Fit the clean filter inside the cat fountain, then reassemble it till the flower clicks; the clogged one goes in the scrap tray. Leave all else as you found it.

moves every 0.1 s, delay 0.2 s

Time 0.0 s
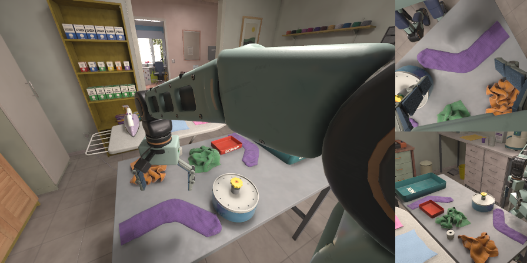C529 R475595327500600500400500499138e529506261

hold
R503500501
R509500503500500500460
R519501506500500500460
R529501510500500500460
R537501513500500500460
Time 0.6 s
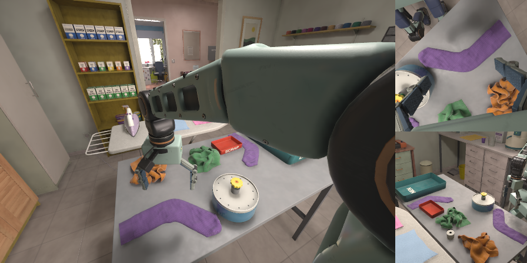C529 R479595329500600500400500500131e530506260

R544501515500500500460
R547502516500500500469
R548502516
R548501516
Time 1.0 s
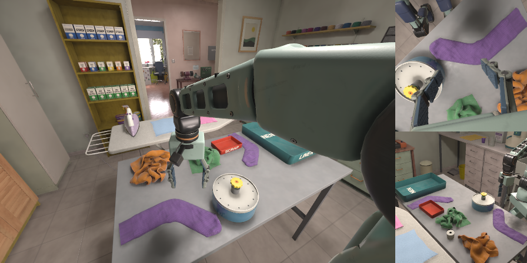C529 R497596335499600500400499499076e533506257

R548501517
R548502517
R548502517
R544501515
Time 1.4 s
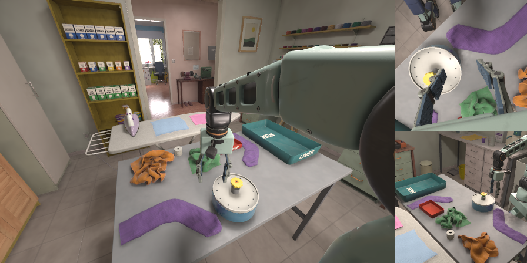C529 R518597343499600499400499499074e534506259

R540501514
R530501511
R520501507
R510500503
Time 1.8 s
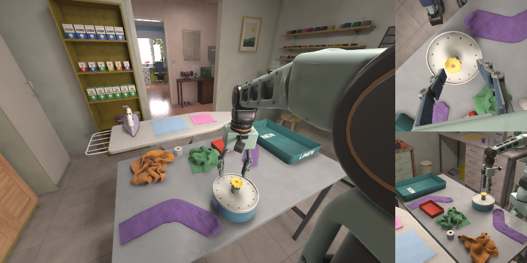C529 R535597349499600499400499499074e534507264

hold
hold
hold
hold
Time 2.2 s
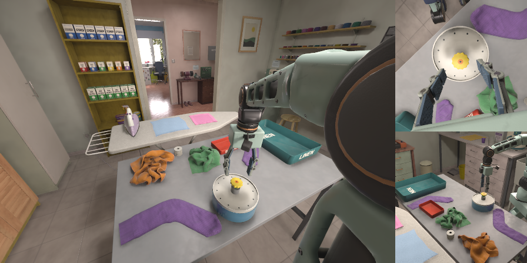C529 R538597349499600500400499499074e534507264

R500508499
R500516497
R500524497
R500528498
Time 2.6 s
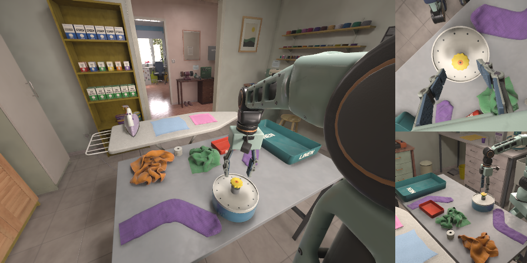C529 R538601349500600500400500499074e534507264

R500524499
R500515499501500500460
R500507500501500500460
R500503500500500500460
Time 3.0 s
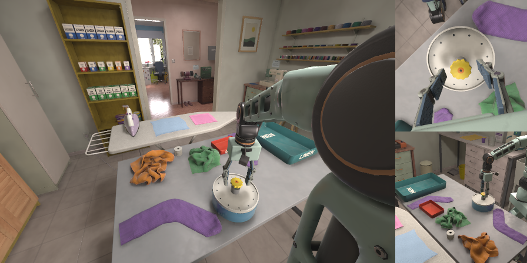C529 R538611348499600500400499499069e534507267

hold
hold
hold
hold
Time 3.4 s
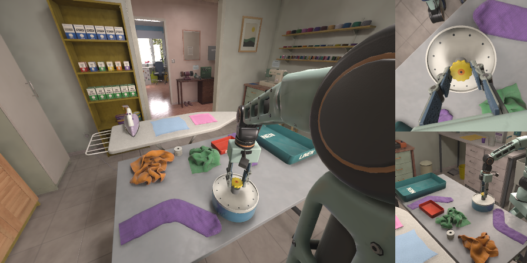C529 R538611348500600500400500499044e534507267

hold
R500496500
R500492500
R500486500
R500486499
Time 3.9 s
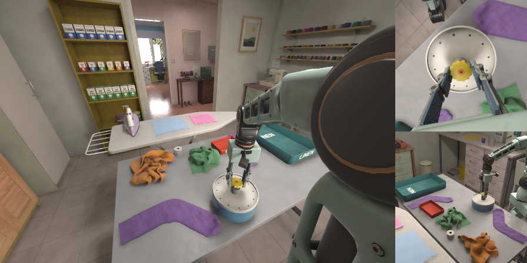C529 R538610348499600500400499499044e534507266

R500493500
hold
R500500500
hold
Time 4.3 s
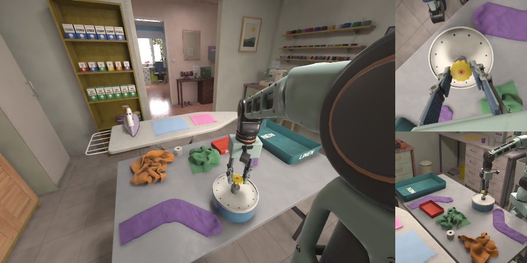C529 R538606348500600500400500499044e534507265

R500499500
R497496501
R493492504
R481493510
R470497515
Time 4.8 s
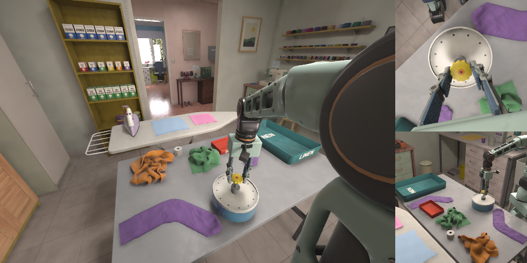C529 R537605349500600500400500499044e534507265

R461504519
R456509522
R456513523
R457516522
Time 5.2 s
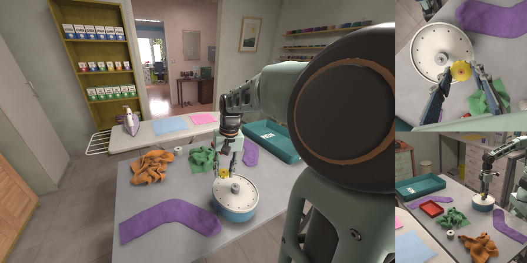C529 R521606357500600499400500499044e530508274

R459521520
R463527519
R469535516
R475540512
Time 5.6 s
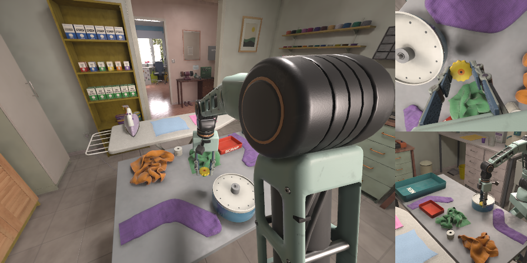C529 R503615366500600499400500499044e523513287

R485538508
R492534504
R498525501
R500517500
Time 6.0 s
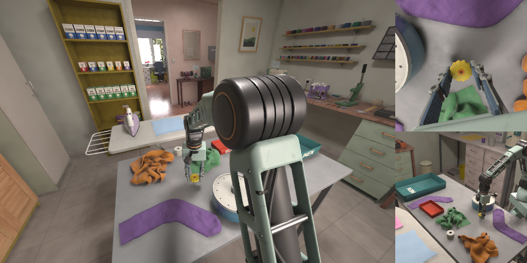C529 R495633369500600499400500500044e518518296

R501511500
R500507500
R500504500
hold
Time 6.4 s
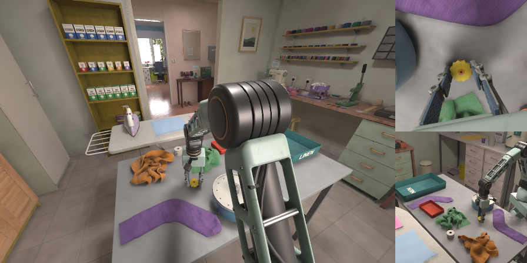C529 R495637370500600500400500500044e517519299

hold
R500502500500500500523
hold
R500501500
hold
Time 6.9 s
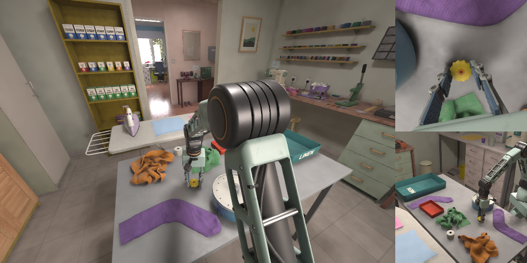C529 R495637370500600500400500500047e517519299

R500498500
R500497500
R500492500
R501484500
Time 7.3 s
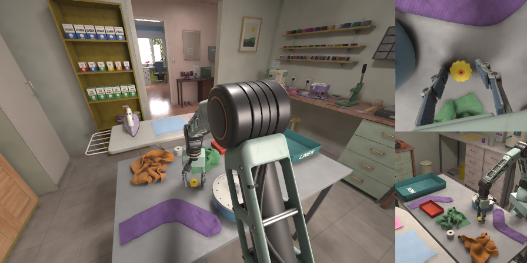C529 R495636369500600500400500500067e517519298

R501474499
R503465498
R510460495
R519457491
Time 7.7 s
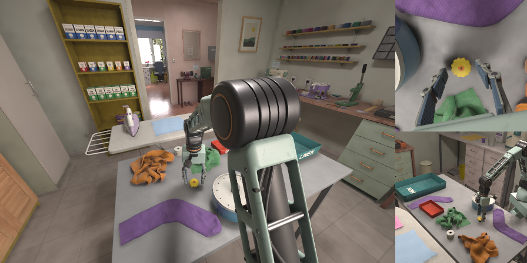C529 R495628369499600500400499499067e519516294

R528462486
R536470482
R542478479
R544486478
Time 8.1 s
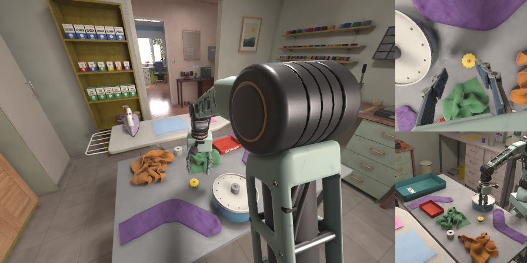C529 R505611364499600500400499499067e526511282

R545491478
R545495477
R542500478
R535505482
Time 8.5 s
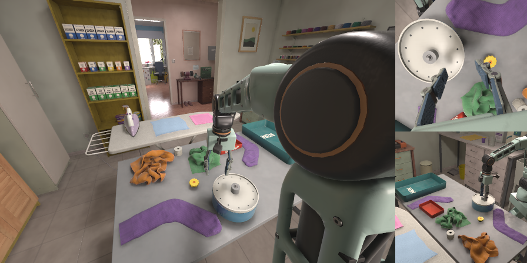C529 R525605355499600501400499499067e532507270

R523509489
R512510495
R504506498
hold
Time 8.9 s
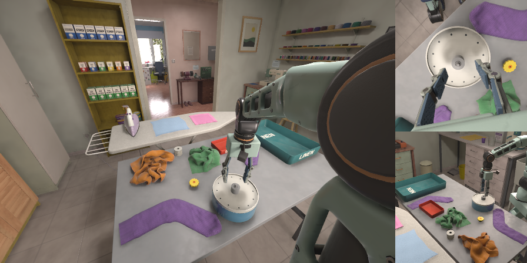C529 R538607348499600500400499499067e534507266

hold
hold
hold
hold
R499506501
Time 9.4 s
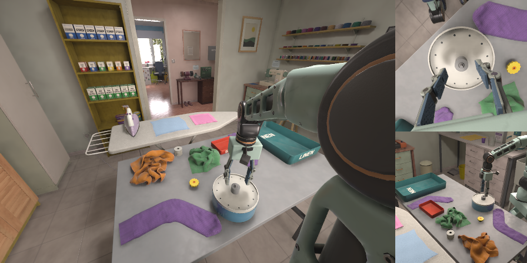C529 R538608348499600500400499499067e534507266

R499512501
R500519500
R500521500
R500518500
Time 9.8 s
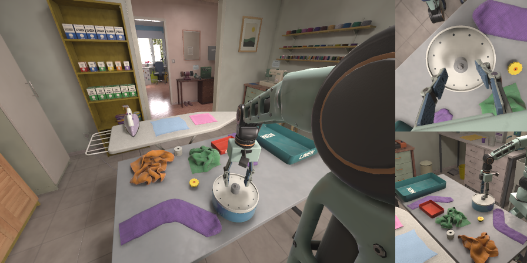C529 R538614348499600500400499499067e534507268

R500512500500500500460
R500507500500500500460
R500503500500500500460
R500500500500500500467
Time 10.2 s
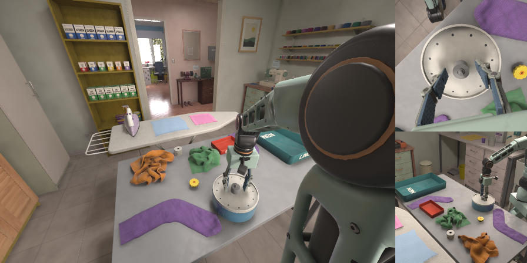C529 R538619348500600500400500499058e533508271

hold
R500500500
hold
hold
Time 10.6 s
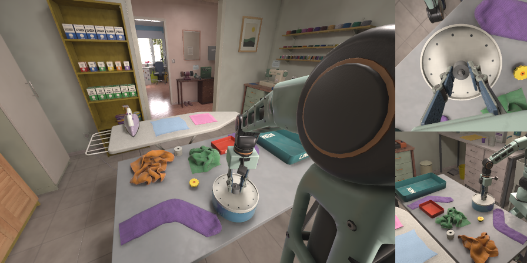C529 R538619348500600500400500499033e533508271

hold
R500492500
R500484500
R500475500
R501469501
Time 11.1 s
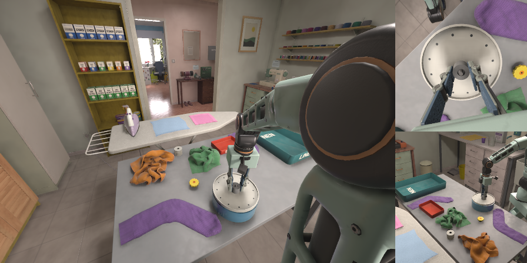C529 R538616348500600500400500499033e534507269

R508471504
R518479509
R531489517
R541495522
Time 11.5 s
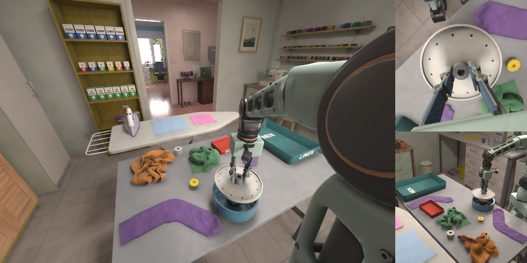C529 R542604350499600500400499499033e534507267

R545500524
R546503525
R546508525e504510534
R543514523501500499500
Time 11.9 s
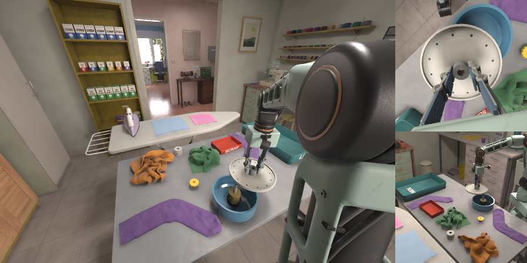C529 R561603361499600499400499499033e536510280

R538522521
R534531518
R527540515
R518544511
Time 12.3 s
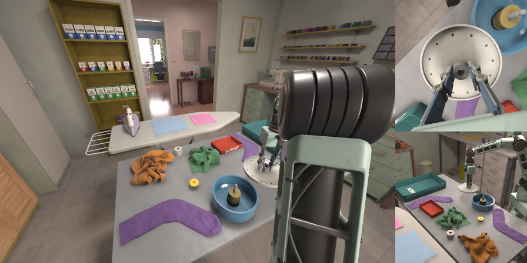C529 R578613370499600499400499499033e540516296

R510542506
R504536502
R501527501
R500518500
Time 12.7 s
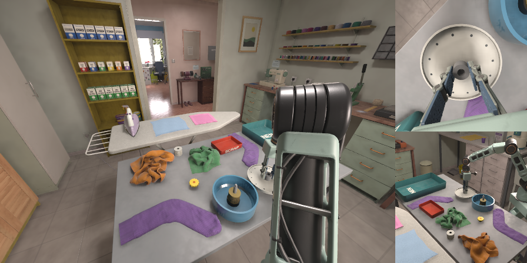C529 R584631373499600500400499499033e544522305

R500510500
R500506500500500500540
R500504500500500500540
R499502500500500500540
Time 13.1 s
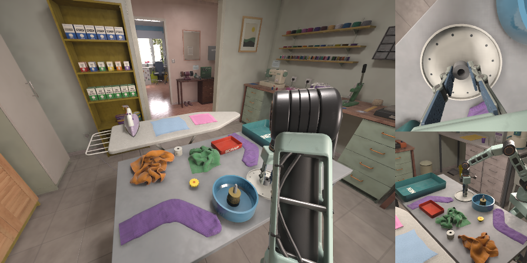C529 R584637374500600500400500499040e545524308

R499501500500500500532
hold
hold
hold
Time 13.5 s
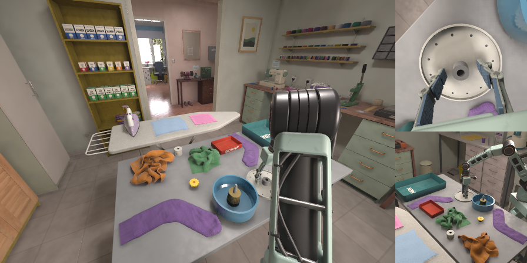C529 R584637374500600500400500499078e545524308

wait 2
R500492499
R500483499
R499472499
R495464498501500500500
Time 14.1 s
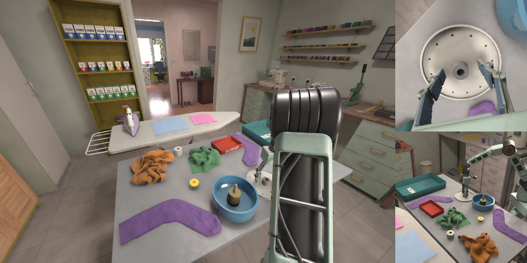C529 R584634373500600500400500499078e544523306

R486460492504500500500
R476460486507500500500
R467466481509500500500
R461474479510500500500
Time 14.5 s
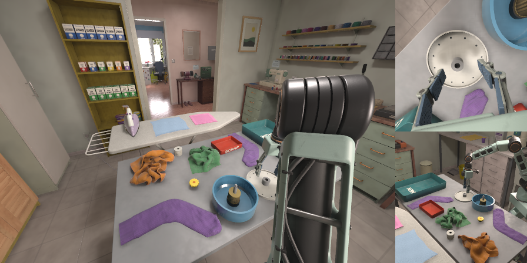C529 R578617370500600506400500500078e540515293

R456480477511500500500
R456485475511500500500
R455488475512500501500
R454491475512500501500
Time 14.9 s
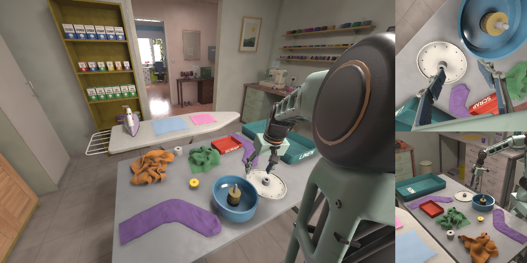C529 R560608360501597523400501500078e536507265

R457496476511500501500
R463501479509500501500
R476506487506500501500
R488509494
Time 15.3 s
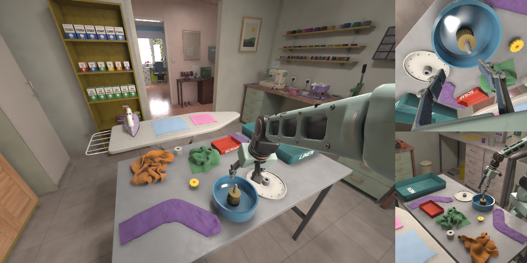C529 R540606349500591541400500500078e537507241

R496506498
R499502499500499500500
hold
hold
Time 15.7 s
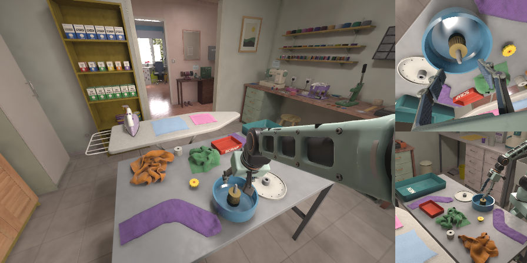C529 R538608347500591542400500500078e537508238

R500506501
R500514501
R500526500
R500533500
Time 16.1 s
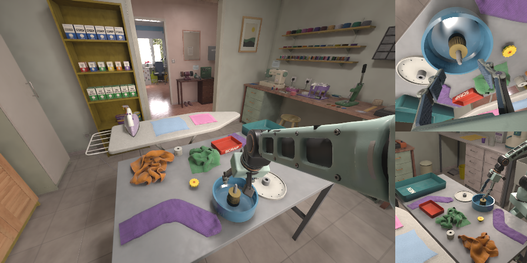C529 R538611348500591542400500499078e537507240

R500533500
R500528500
R500520500
R500514499500500500463
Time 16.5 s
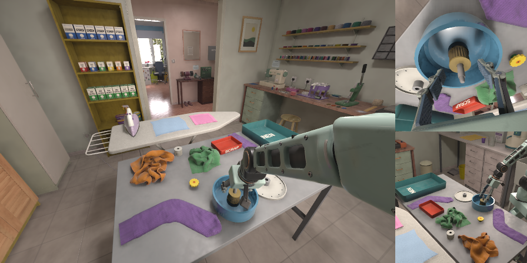C529 R538625348500591542400500500078e536506249

R500507499
R500502500
hold
hold
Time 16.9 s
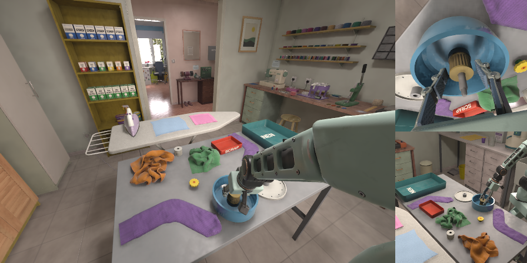C529 R538628348500591542400500500052e536506253

hold
R500498500
R500496500
R500493500
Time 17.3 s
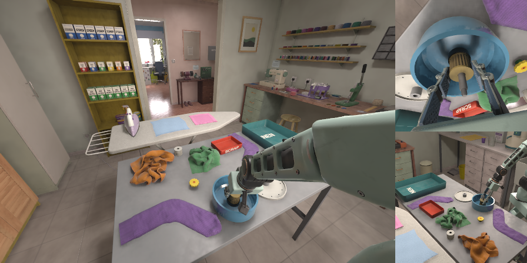C529 R538628347500591542400500500049e536506252

R500491500
hold
R500494501
hold
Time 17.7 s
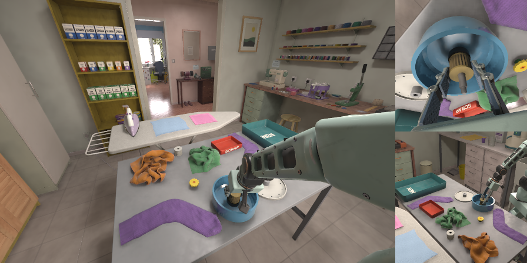C529 R538627347500591542400500499049e536506251

hold
R500495500
R500493500
R500492500
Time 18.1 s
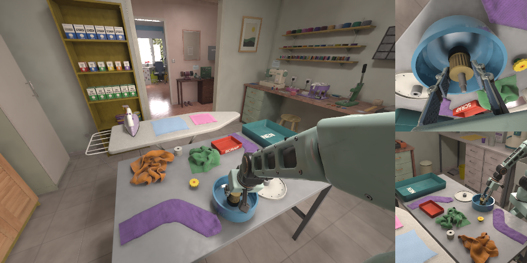C529 R538626347500591542400500499049e536506251

R500491499
R500490499
hold
hold
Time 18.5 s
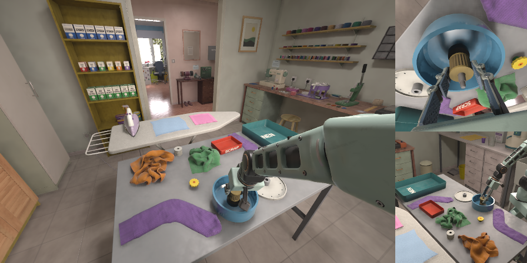C529 R538624348500591542400500500049e536506249

hold
R500495499
R500494499
R500493499
R500492499
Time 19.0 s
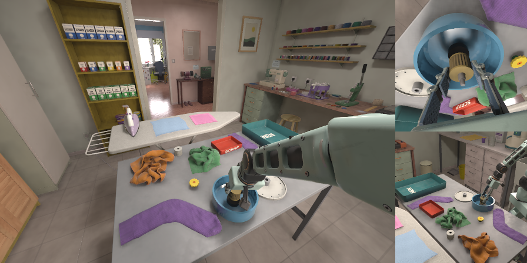C529 R538623347500591542400500500049e536506248

R500492499
R500492499
R500492499
R500492500
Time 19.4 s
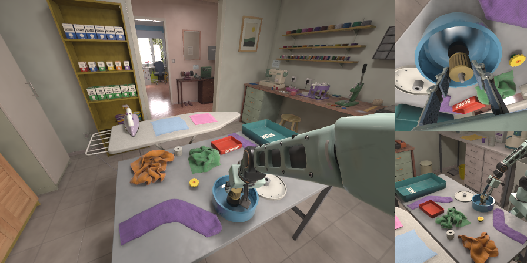C529 R538621347500591542400500499049e536506246

R501493500
R501493499
R500493499
R500493499
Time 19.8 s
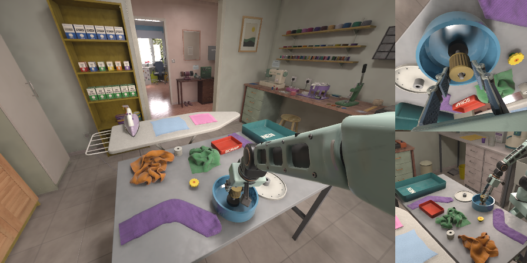C529 R538619347500591542400500499049e536507245

R500492499
R500492499
R500492499
R500492500
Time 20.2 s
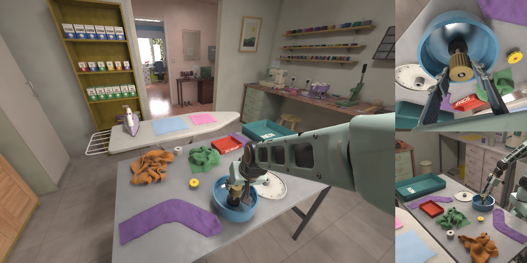C529 R538617347500591542400500499049e536507243

R500492500
R500493499
R500493499
R500493499
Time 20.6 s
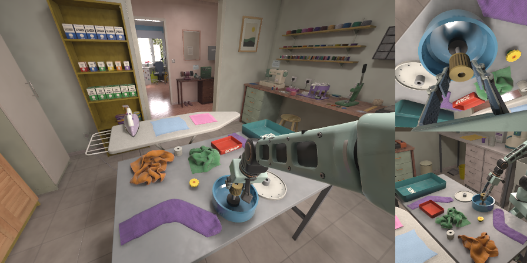C529 R538615348500591542400500499049e537507242

R500492499
R500492499
R500492499
R500493499
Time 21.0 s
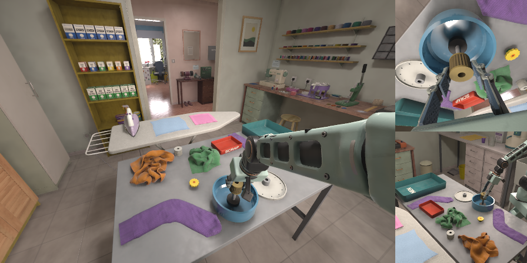C529 R538613347500591542400500500049e537507241

R500492499
R500492500
R500492499
R500494499
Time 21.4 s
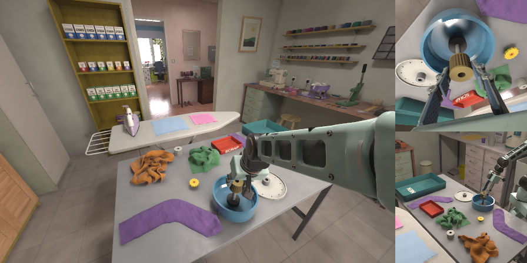C529 R538611347500591542400500500049e537507240

R500495499
R500493499
R500491499
R500490499
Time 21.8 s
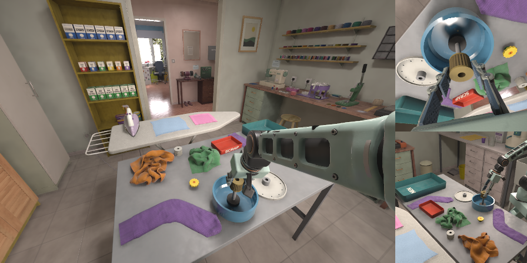C529 R538610347500591542400500500049e537507239

R500494498
R500500500
R500499500
R500497499
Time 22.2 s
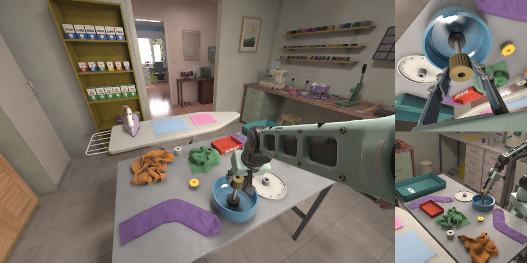C529 R538607348500591542400500500049e537508238

R500496499
R500496500
hold
hold
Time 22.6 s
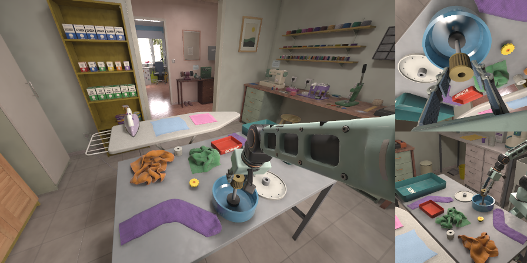C529 R538605348500591542400500500049e537508237

hold
R500495503
R501491510
R503493524
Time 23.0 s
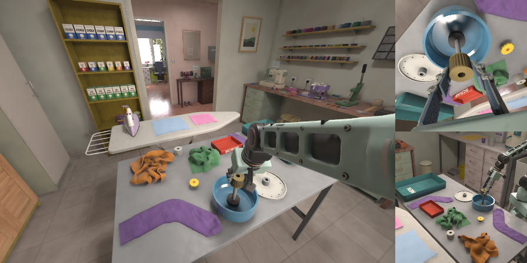C529 R538605348500591542400500499049e537508237

R504497538
R505503547
R507507552
R507510554
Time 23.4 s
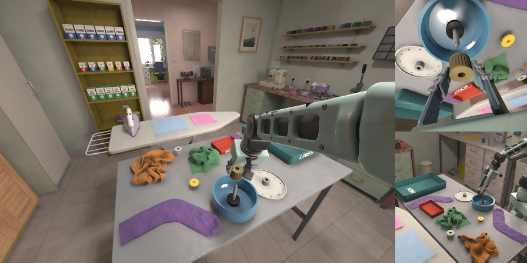C529 R540603363500591541400500499049e536506253

R507511554
R507511553
R507511552
R507511553
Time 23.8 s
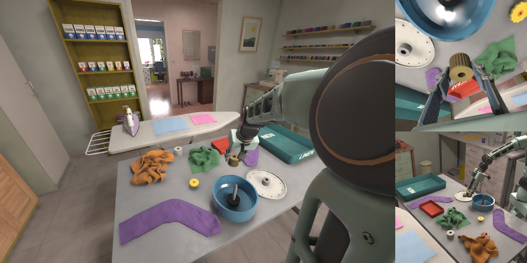C529 R542607383500591541400500499049e534509277

R507511552
R506511553
R506512553
R506512552
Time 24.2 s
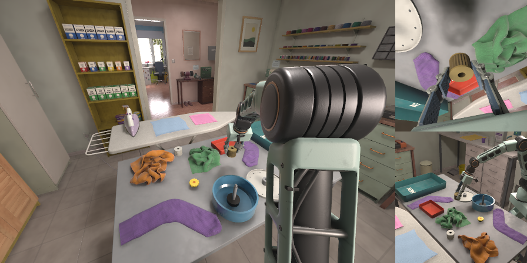C529 R545612407500591541400500499049e534518299

R506511553
R507511554
R507511552
R506510548
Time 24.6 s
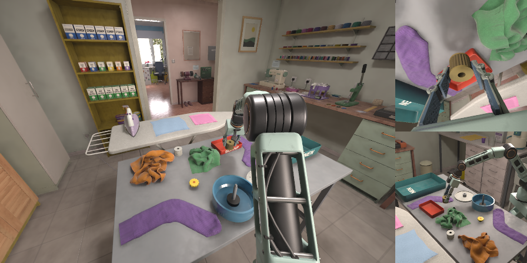C529 R547618430500591541400500499049e536534320

R506509543
R504506531
R502503519
R501500509
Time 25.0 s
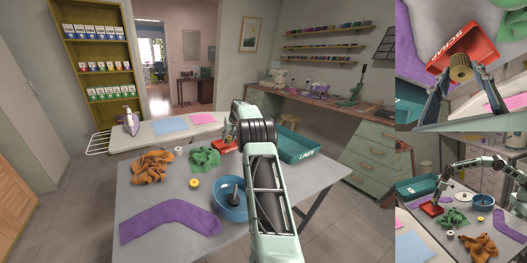C529 R550622450500591541400500500049e539555335

hold
hold
hold
R498504498
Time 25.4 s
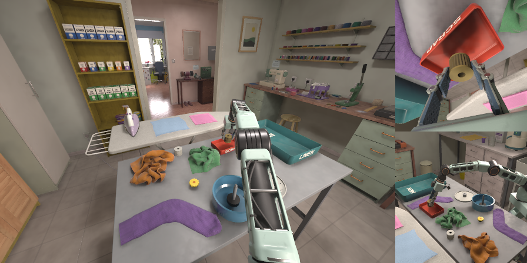C529 R550623453500591542400500499049e540558336

R497509497
R497514497
R497519497
R498518499
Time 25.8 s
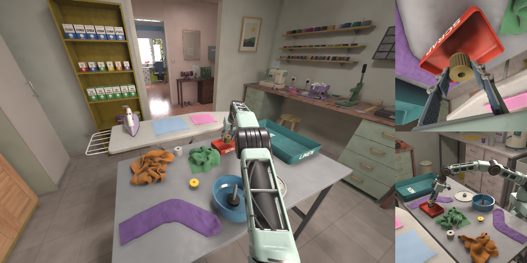C529 R549627452500591542400500500049e539557336

R499513500
R500509500
R500506500500500500529
R500503500
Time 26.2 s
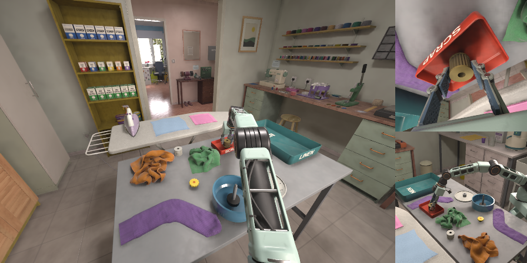C529 R549633452500591542400500500049e538557336

hold
hold
hold
hold
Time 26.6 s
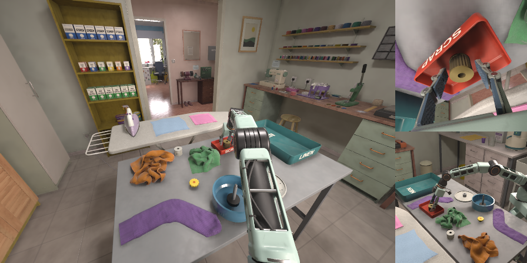C529 R549634452500591542400500500078e538558336

R500492500
R500482500
R498470499
R492463498
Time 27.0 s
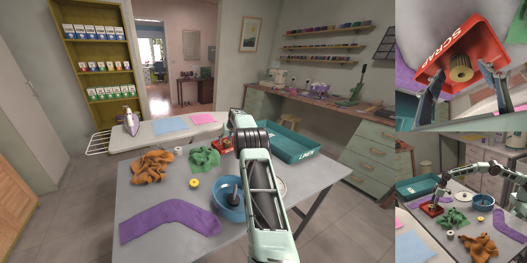C529 R549630452500591542400500500078e538557336

R478461494
R464466490499499500500
R453477488498498500500
R448488487498498500500
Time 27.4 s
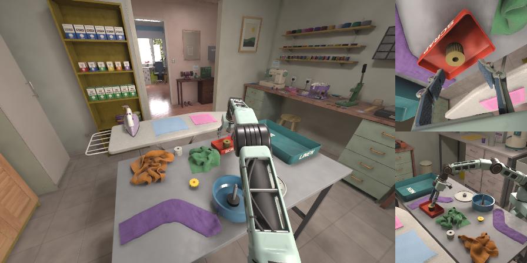C529 R542616450500591542400500499078e534550332

R447497487498499500500
R445500486498498500500e470493492
R445503487498498500500
R444503487498498500500
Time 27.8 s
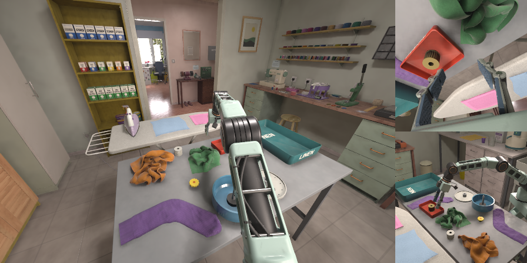C529 R519611444499592540400500497078e522545328

R445504486498498500500
R446505486498498500500
R446507486498498500500
R447510487
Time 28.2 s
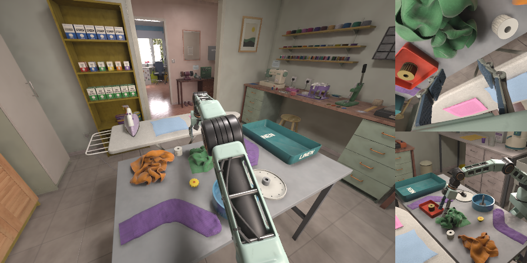C529 R495613438498593537400500494078e510545325

R453516488498499501500
R461522490
R477521495499499500500
R490515498
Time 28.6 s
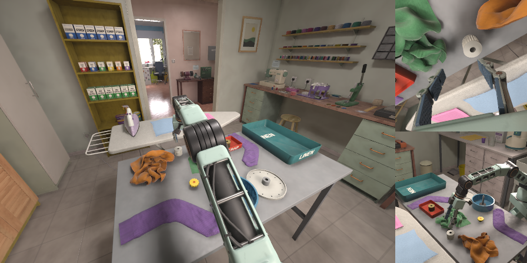C529 R473618432497594534400500492078e501549324

R498508500
hold
hold
hold
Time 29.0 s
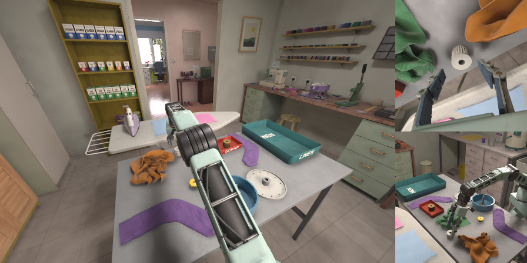C529 R469624431497594534400500491078e499551325

R499505501
R497511502
R497518502
R499521501
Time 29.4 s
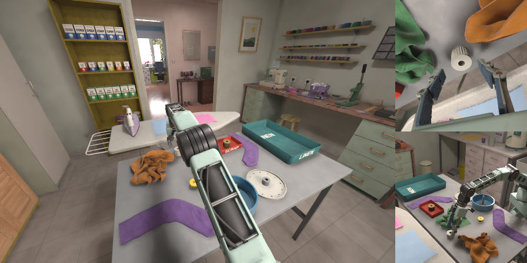C529 R468626432497594534400500491078e499552325

R500517500
R500511500500500500461
R500506500
R500503500
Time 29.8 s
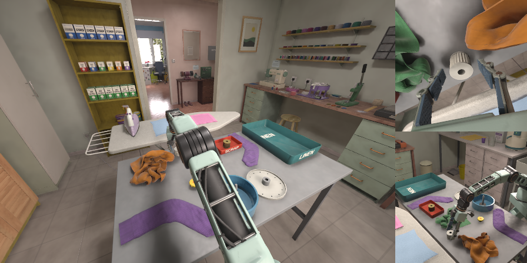C529 R468633432497594534400500491078e498554326

hold
hold
hold
hold
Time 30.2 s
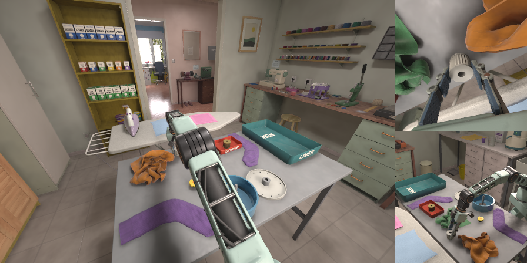C529 R468634432497594534400500491049e498554326

hold
R500492500
R501482499
R504469496
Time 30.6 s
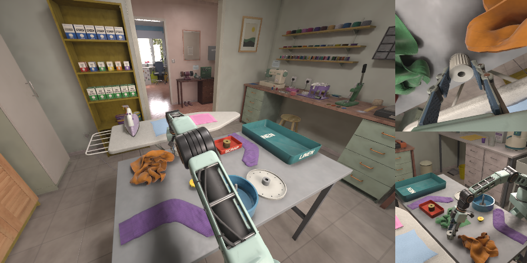C529 R468633432497594534400500491048e499554326

R508462491
R515459481
R523462472500501500500
R529468465
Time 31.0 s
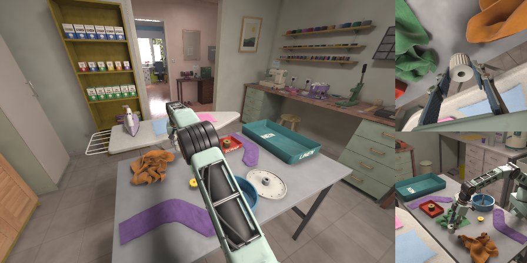C529 R472618427497594534400500491048e501544320

R532477460499501500500
R534485457499502500500
R535490457
R535493457
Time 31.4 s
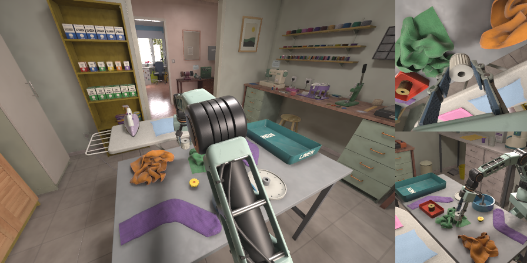C529 R486607411497594535400499493048e510524303

R536494457499501499500
R536493456499502499500
R535493457
R536493457498502500500
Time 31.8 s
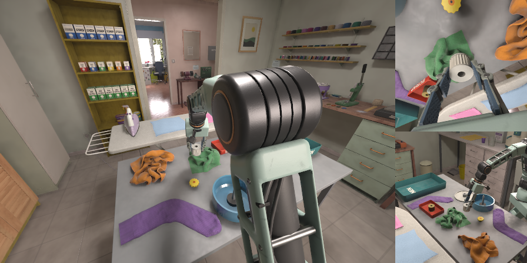C529 R501604392498593536400500495048e520512285

R537493457
R536493457499501499500
R535494458499502499500
R535494457
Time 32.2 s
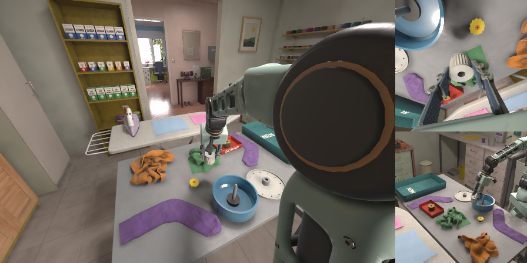C529 R517601373498594535400500496048e531507266

R536496457499502500500
R534500460
R530504465e519504466
R521508477499501499500
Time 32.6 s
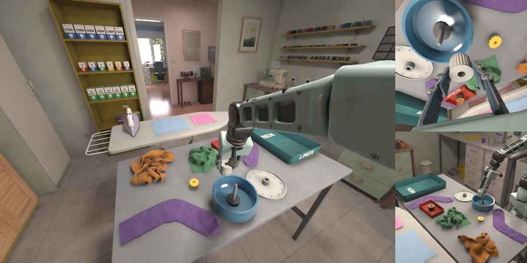C529 R532600354499594535400499499048e541507247

R511510488
R504507496
hold
hold
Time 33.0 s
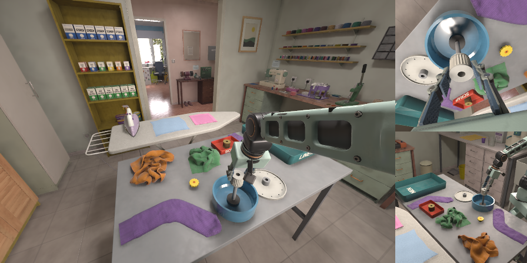C529 R538603347500594534400500500048e544508240

hold
R499506501
R499512501
R500516501
R500516500
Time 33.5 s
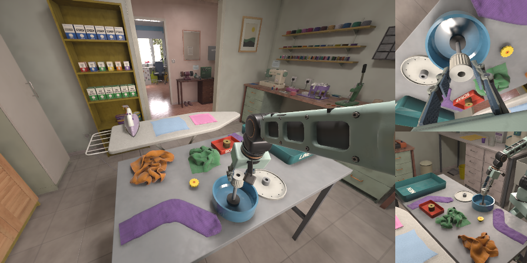C529 R538606348500594534400500500048e544507242

R500517500
R500520500
R500529500
R500534500
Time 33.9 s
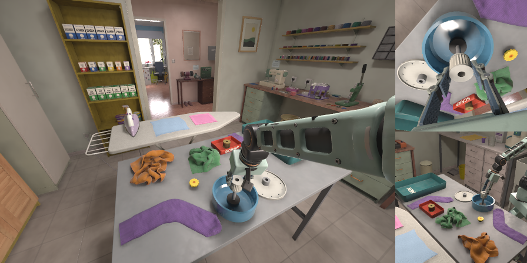C528 R538613348500594535400500500048e542507246

R500531500
R500525500
R500519500
R500515500
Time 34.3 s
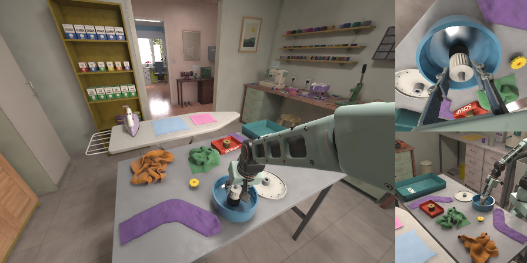C529 R538624348500594535400500500048e539506253

R500512500
R500510500
hold
hold
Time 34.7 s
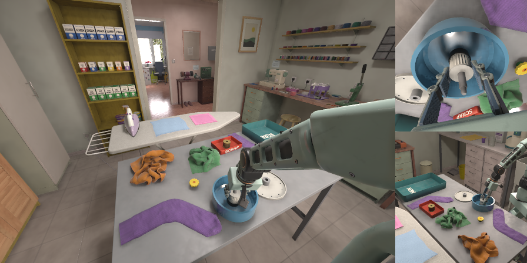C528 R538628348500594535400500500048e538506257

R500507500499500500519
R500505500
R500502501
R500496500
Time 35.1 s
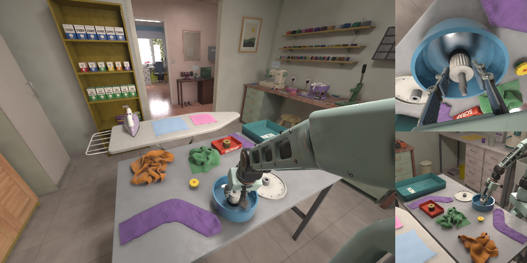C529 R538629348500594534400500500059e537506257

R500496500
R500496500
R500491500
R500484500
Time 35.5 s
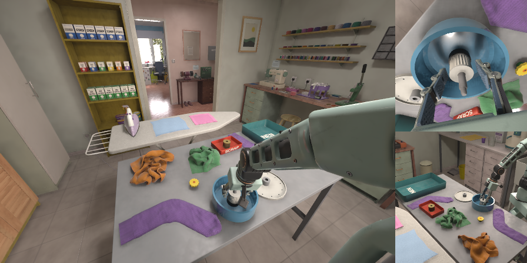C529 R538628348500594534400500500067e538506256

R500474500
R502466501
R509460505498500500500
R517460509496500500500
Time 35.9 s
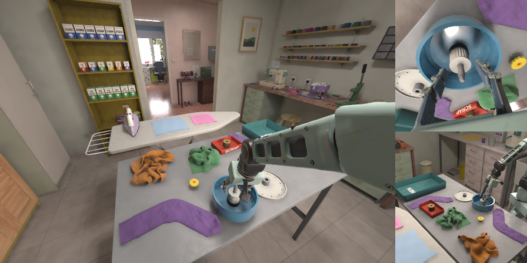C529 R539617348500594534400500500067e541507248

R528471516494500500500
R537486521492500500500
R542500525490500500500
R542510524490500500500
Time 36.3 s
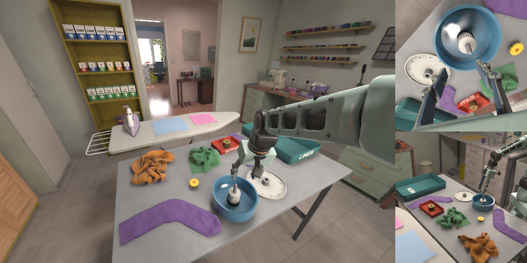C529 R552604356499597524400499499067e539506254

R544517524491500499500
R543522523492500499500
R542525522492501499500
R538527521492501499500
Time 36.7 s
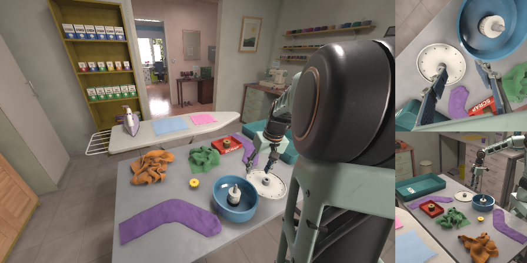C529 R569611365499599511400499499067e532511283

R531529517494500499500
R523529513496500499500e506523537
R513523507498500499500e503516523
R505516503e501508511
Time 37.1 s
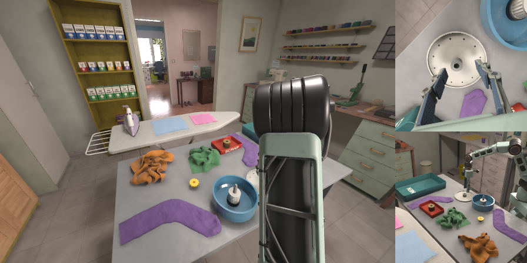C529 R582623372499600501400499500067e535522305

R502507500
hold
R500500501500500500500
hold
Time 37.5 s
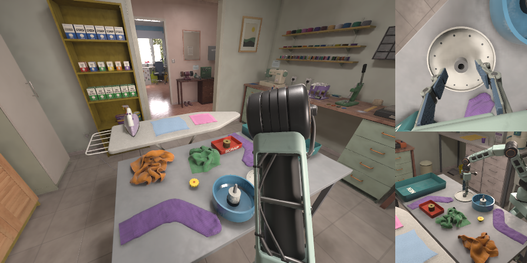C529 R584627373500600500400500500067e535524308

R500500500
hold
R500504500
R500510500
R500516500
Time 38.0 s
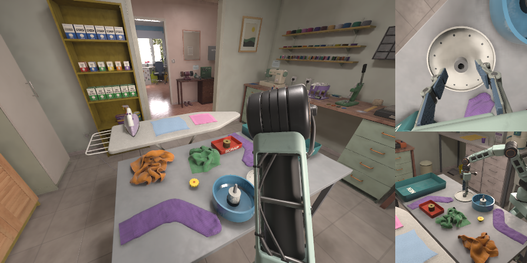C529 R584628373500600500400500500067e535524309

R500518500
R500515500
R500510500500500500460
R500505500500500500460
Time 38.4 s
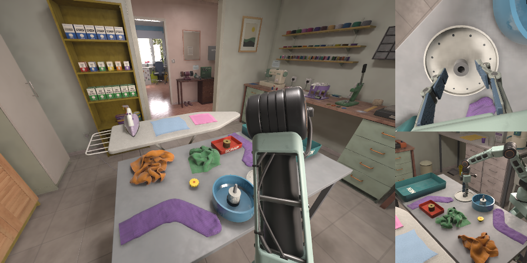C529 R584635373500600500400500500067e536526311

R500502500500500500461
hold
R500500500
hold
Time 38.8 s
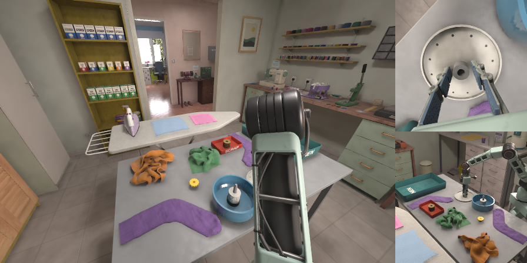C529 R584636373500600500400500500034e536526312

hold
R500492500
R500482500
R498469499
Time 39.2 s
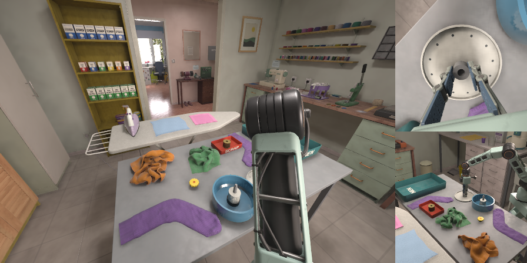C529 R584636373500600499400500500033e536526311

R495461497
R488454494
R481453490
R472457484500500500500
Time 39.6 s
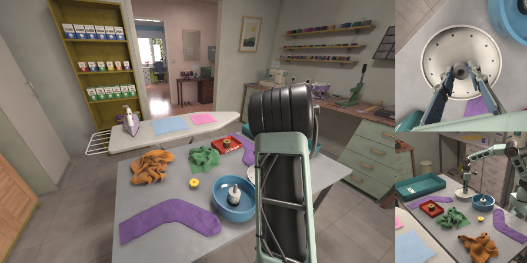C529 R582622372500600500400500500033e534520303

R464466479
R457475476
R454485475
R452492474
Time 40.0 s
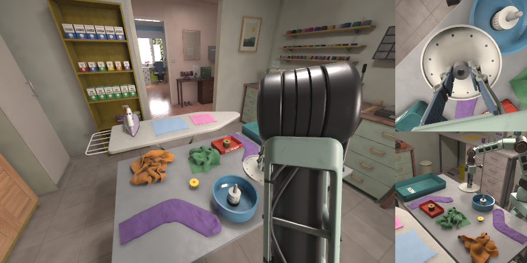C529 R566603364501600501400501500033e531511285

R451496473
R455501476
R460506479
R473509485
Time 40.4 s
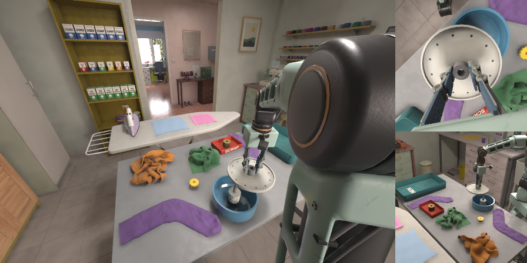C529 R546601352501600501400501500033e533507268

R487510493
R495507498
hold
hold
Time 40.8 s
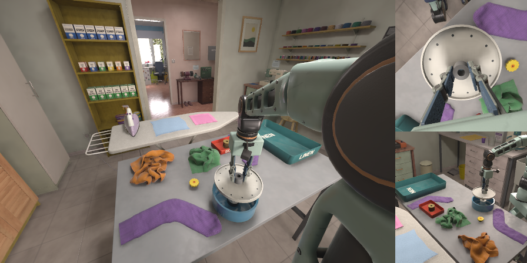C529 R538605348500600500400500500033e534507265

hold
R501506500
R501512500
R500515500
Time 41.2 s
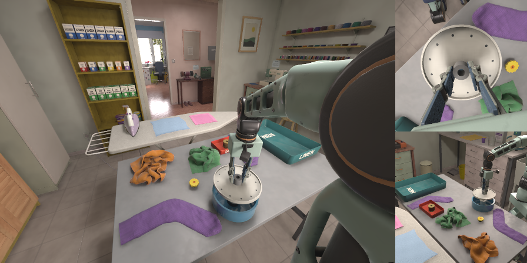C529 R538606348500600500400500500033e533507265

R500514500
R500514500
R500513500
R500513500
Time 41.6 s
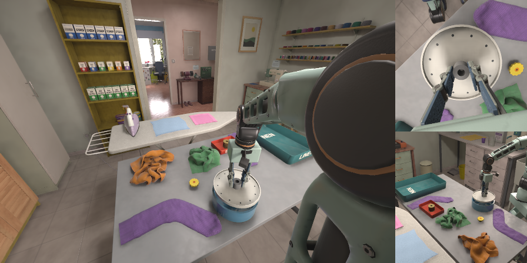C529 R538613348500600500400500500033e532507268

R500512500
R500510500
R500507500
R500504500
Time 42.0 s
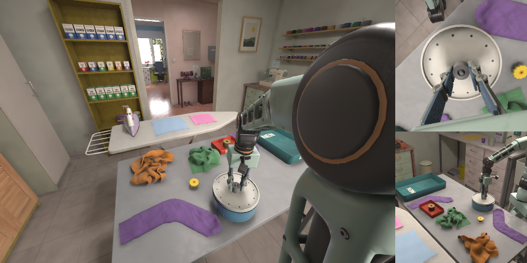C529 R538618348500600500400500500033e531507270

hold
hold
R500501500500500500540
R500501500500500500540
R500500500500500500540
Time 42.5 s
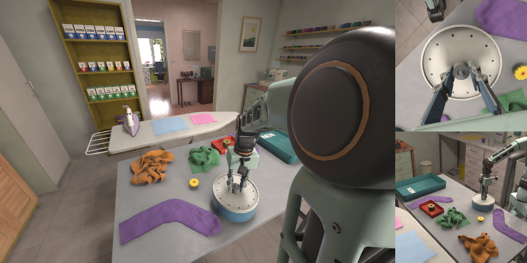C529 R538619348500600500400500500038e531508271

hold
hold
R500498500
R500492500
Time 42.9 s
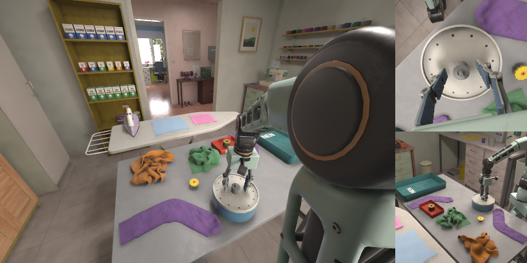C529 R538619348500600500400500500074e531508271

R499484500
R496477502
R491473505
R477478512
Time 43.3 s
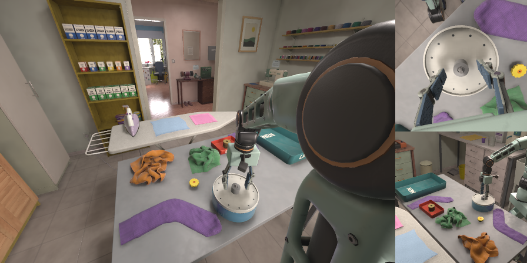C529 R538612348500600500400500500074e532507268

R464487518
R456497522
R454503523e476506523
R454509523
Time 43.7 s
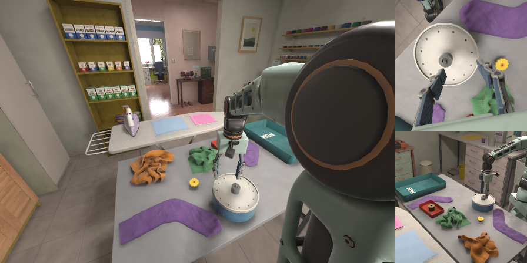C529 R524606355500600500400500500074e528508272

R454514523
R458522522
R462529519
R473534514
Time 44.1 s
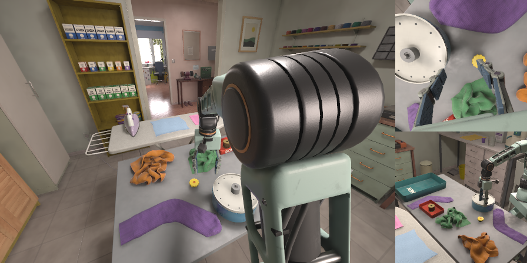C529 R504612365501600499400501500074e516513284

R483536509
R492528505
R497518501
R500508500
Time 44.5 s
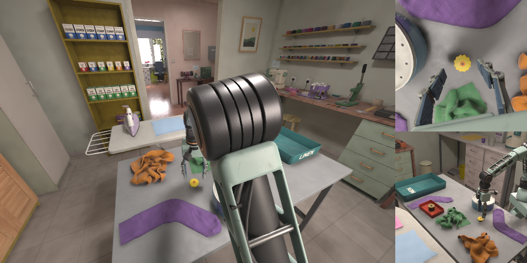C529 R495626369501600499400501500074e509518292

R501502500
hold
hold
R500504500
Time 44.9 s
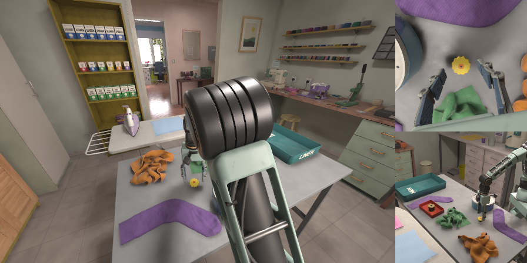C529 R495628369500600500400500500074e509518292

R500510500
R500515500
R500517501
R500515500
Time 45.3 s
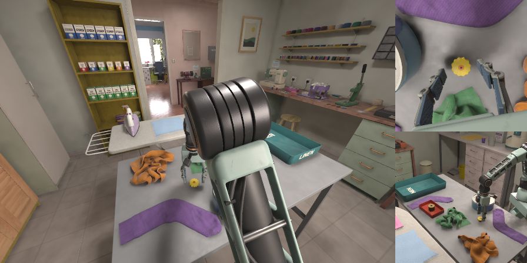C529 R495632369500600500400500500074e508519294

R500510500500500500460
R500505499500500500460
R500502500500500500460
hold
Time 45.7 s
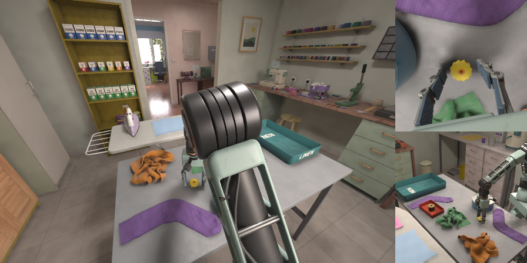C529 R495637369500600500400500500064e507521296

hold
hold
hold
hold
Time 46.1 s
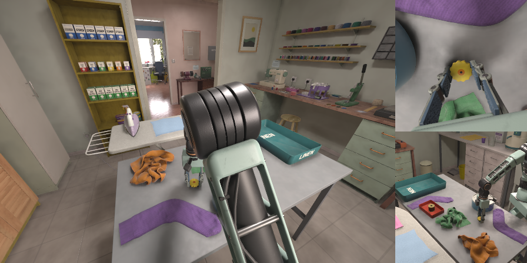C529 R495637369500600500400500500044e507521296

R500493500
R500484500
R502474498
R506467497e507490484
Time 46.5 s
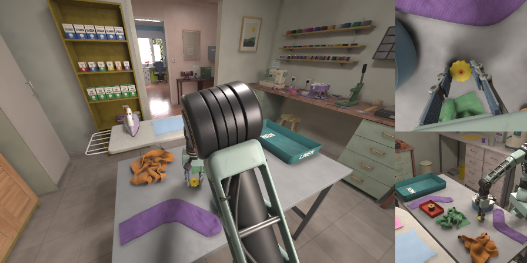C529 R495634370500600500400500500044e508520295

R513461493
R521459490500500500500
R530462486
R535470482
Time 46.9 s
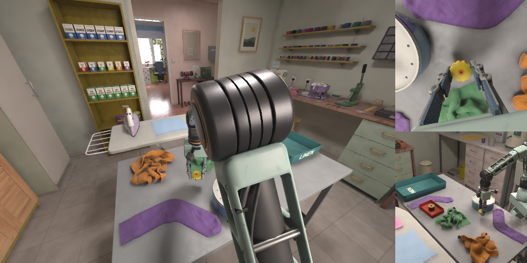C529 R501617367500600501400500500044e514514286

R540477479
R543482478
R544486478
R544489478
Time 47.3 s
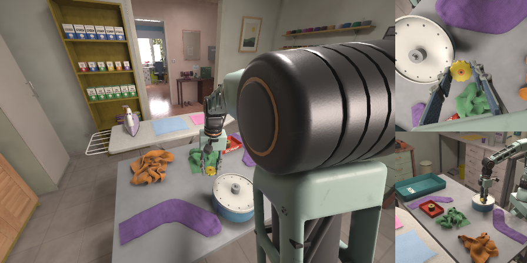C529 R518606358500600501400500500044e525509274

R540495480
R535500483
R522506489
R511508494
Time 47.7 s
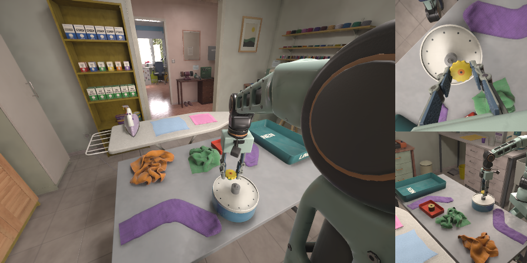C529 R535603350499600501400499500044e533507266

R504506498
R501502500
hold
hold
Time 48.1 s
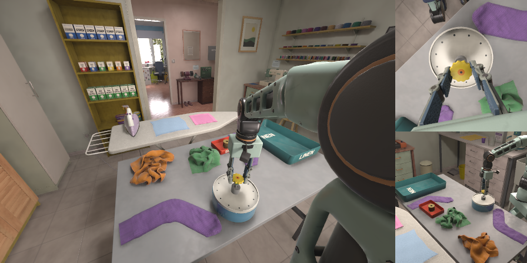C529 R538606348500600500400500500044e533507265

R500504500
R500508500
R500509501
R499508501
R499507500
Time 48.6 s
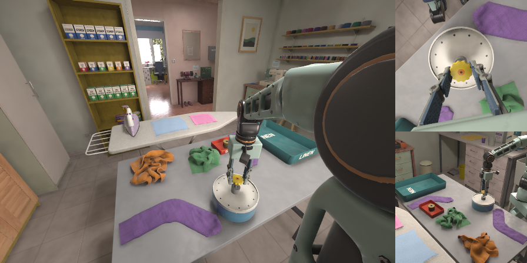C529 R538608348500600500400500500044e533507266

R500507500
R500507500
R500506500
R500507500
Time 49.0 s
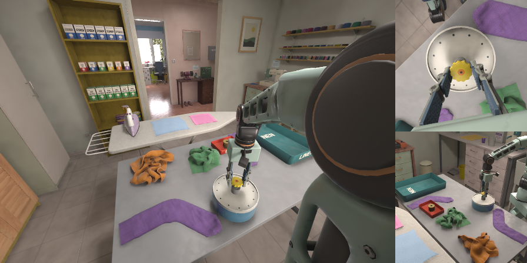C529 R538611348500600500400500500044e532507268

R500510500
R500512500
R500513500
R500514500
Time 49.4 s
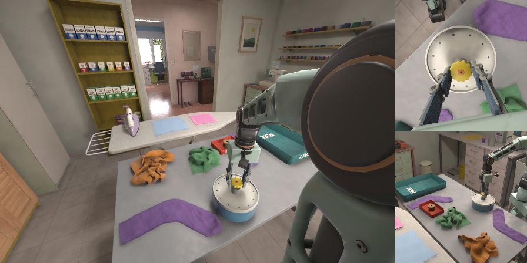C528 R538612349500600500400500500044e532507269

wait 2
R500509500
R500504500
R500500500
R500498500
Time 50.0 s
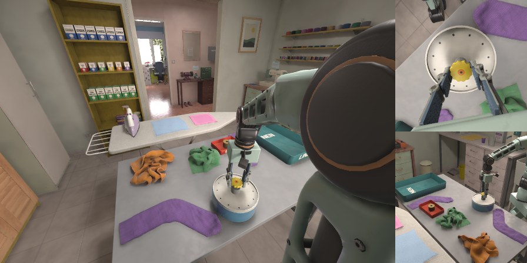C528 R538612348500600500400500500044e532507268

R500497500
hold
hold
R500500500
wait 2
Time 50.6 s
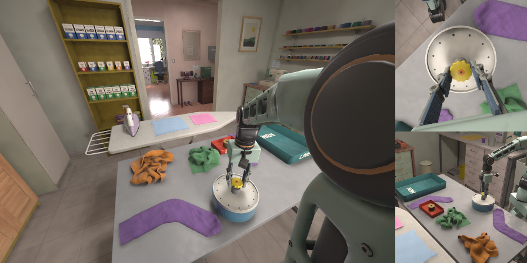C529 R538612348500600500400500500044e532507267

hold
R500499500500500500530
R500498500
R500497500
hold
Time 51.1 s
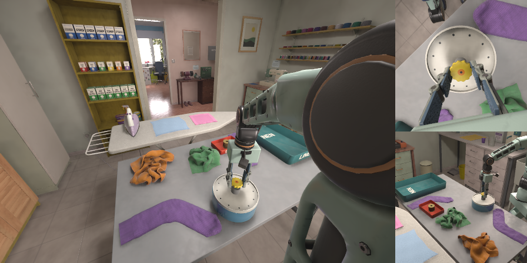C529 R538611348500600500400500500051e532507267

hold
hold
hold
hold
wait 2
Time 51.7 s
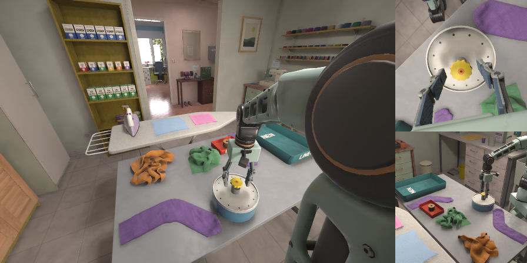C529 R538611348500600500400500500074e532507267

R500497500
R500491500
R500483500
R500475499
R500468496500500500526
R500462489
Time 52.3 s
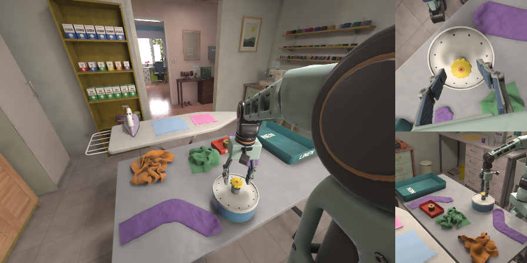C529 R538605348500600500400500500074e534507264

R499461481
R500468476
R500477477
R500486483
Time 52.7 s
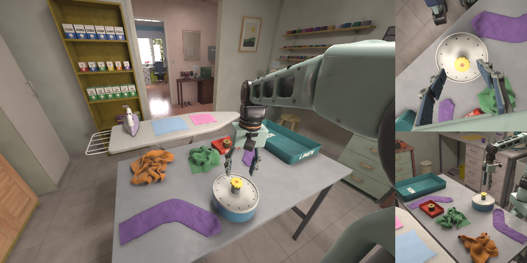C529 R538588341500600501400500500078e540506253

R500492490
hold
R500500499
hold
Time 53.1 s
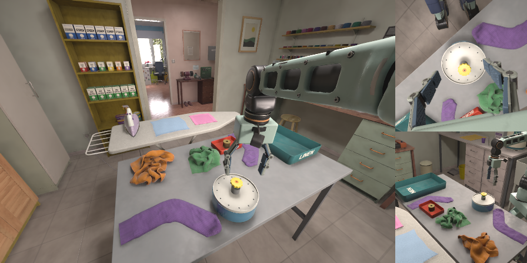C529 R538583336500600501400500500100e543507248

hold
hold
hold
hold
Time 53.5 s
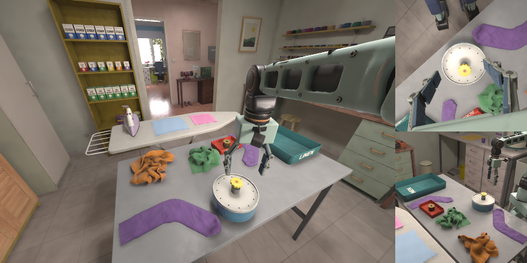C529 R538583336500600500400500500100e543507248

hold
hold
hold
hold
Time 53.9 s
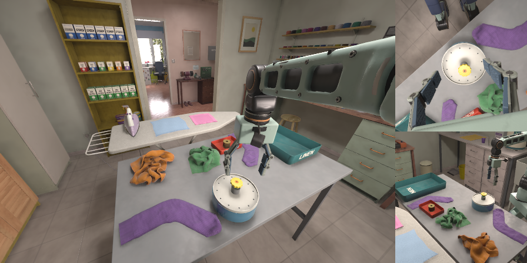C529 R538583336500600500400500500100e543507248

done
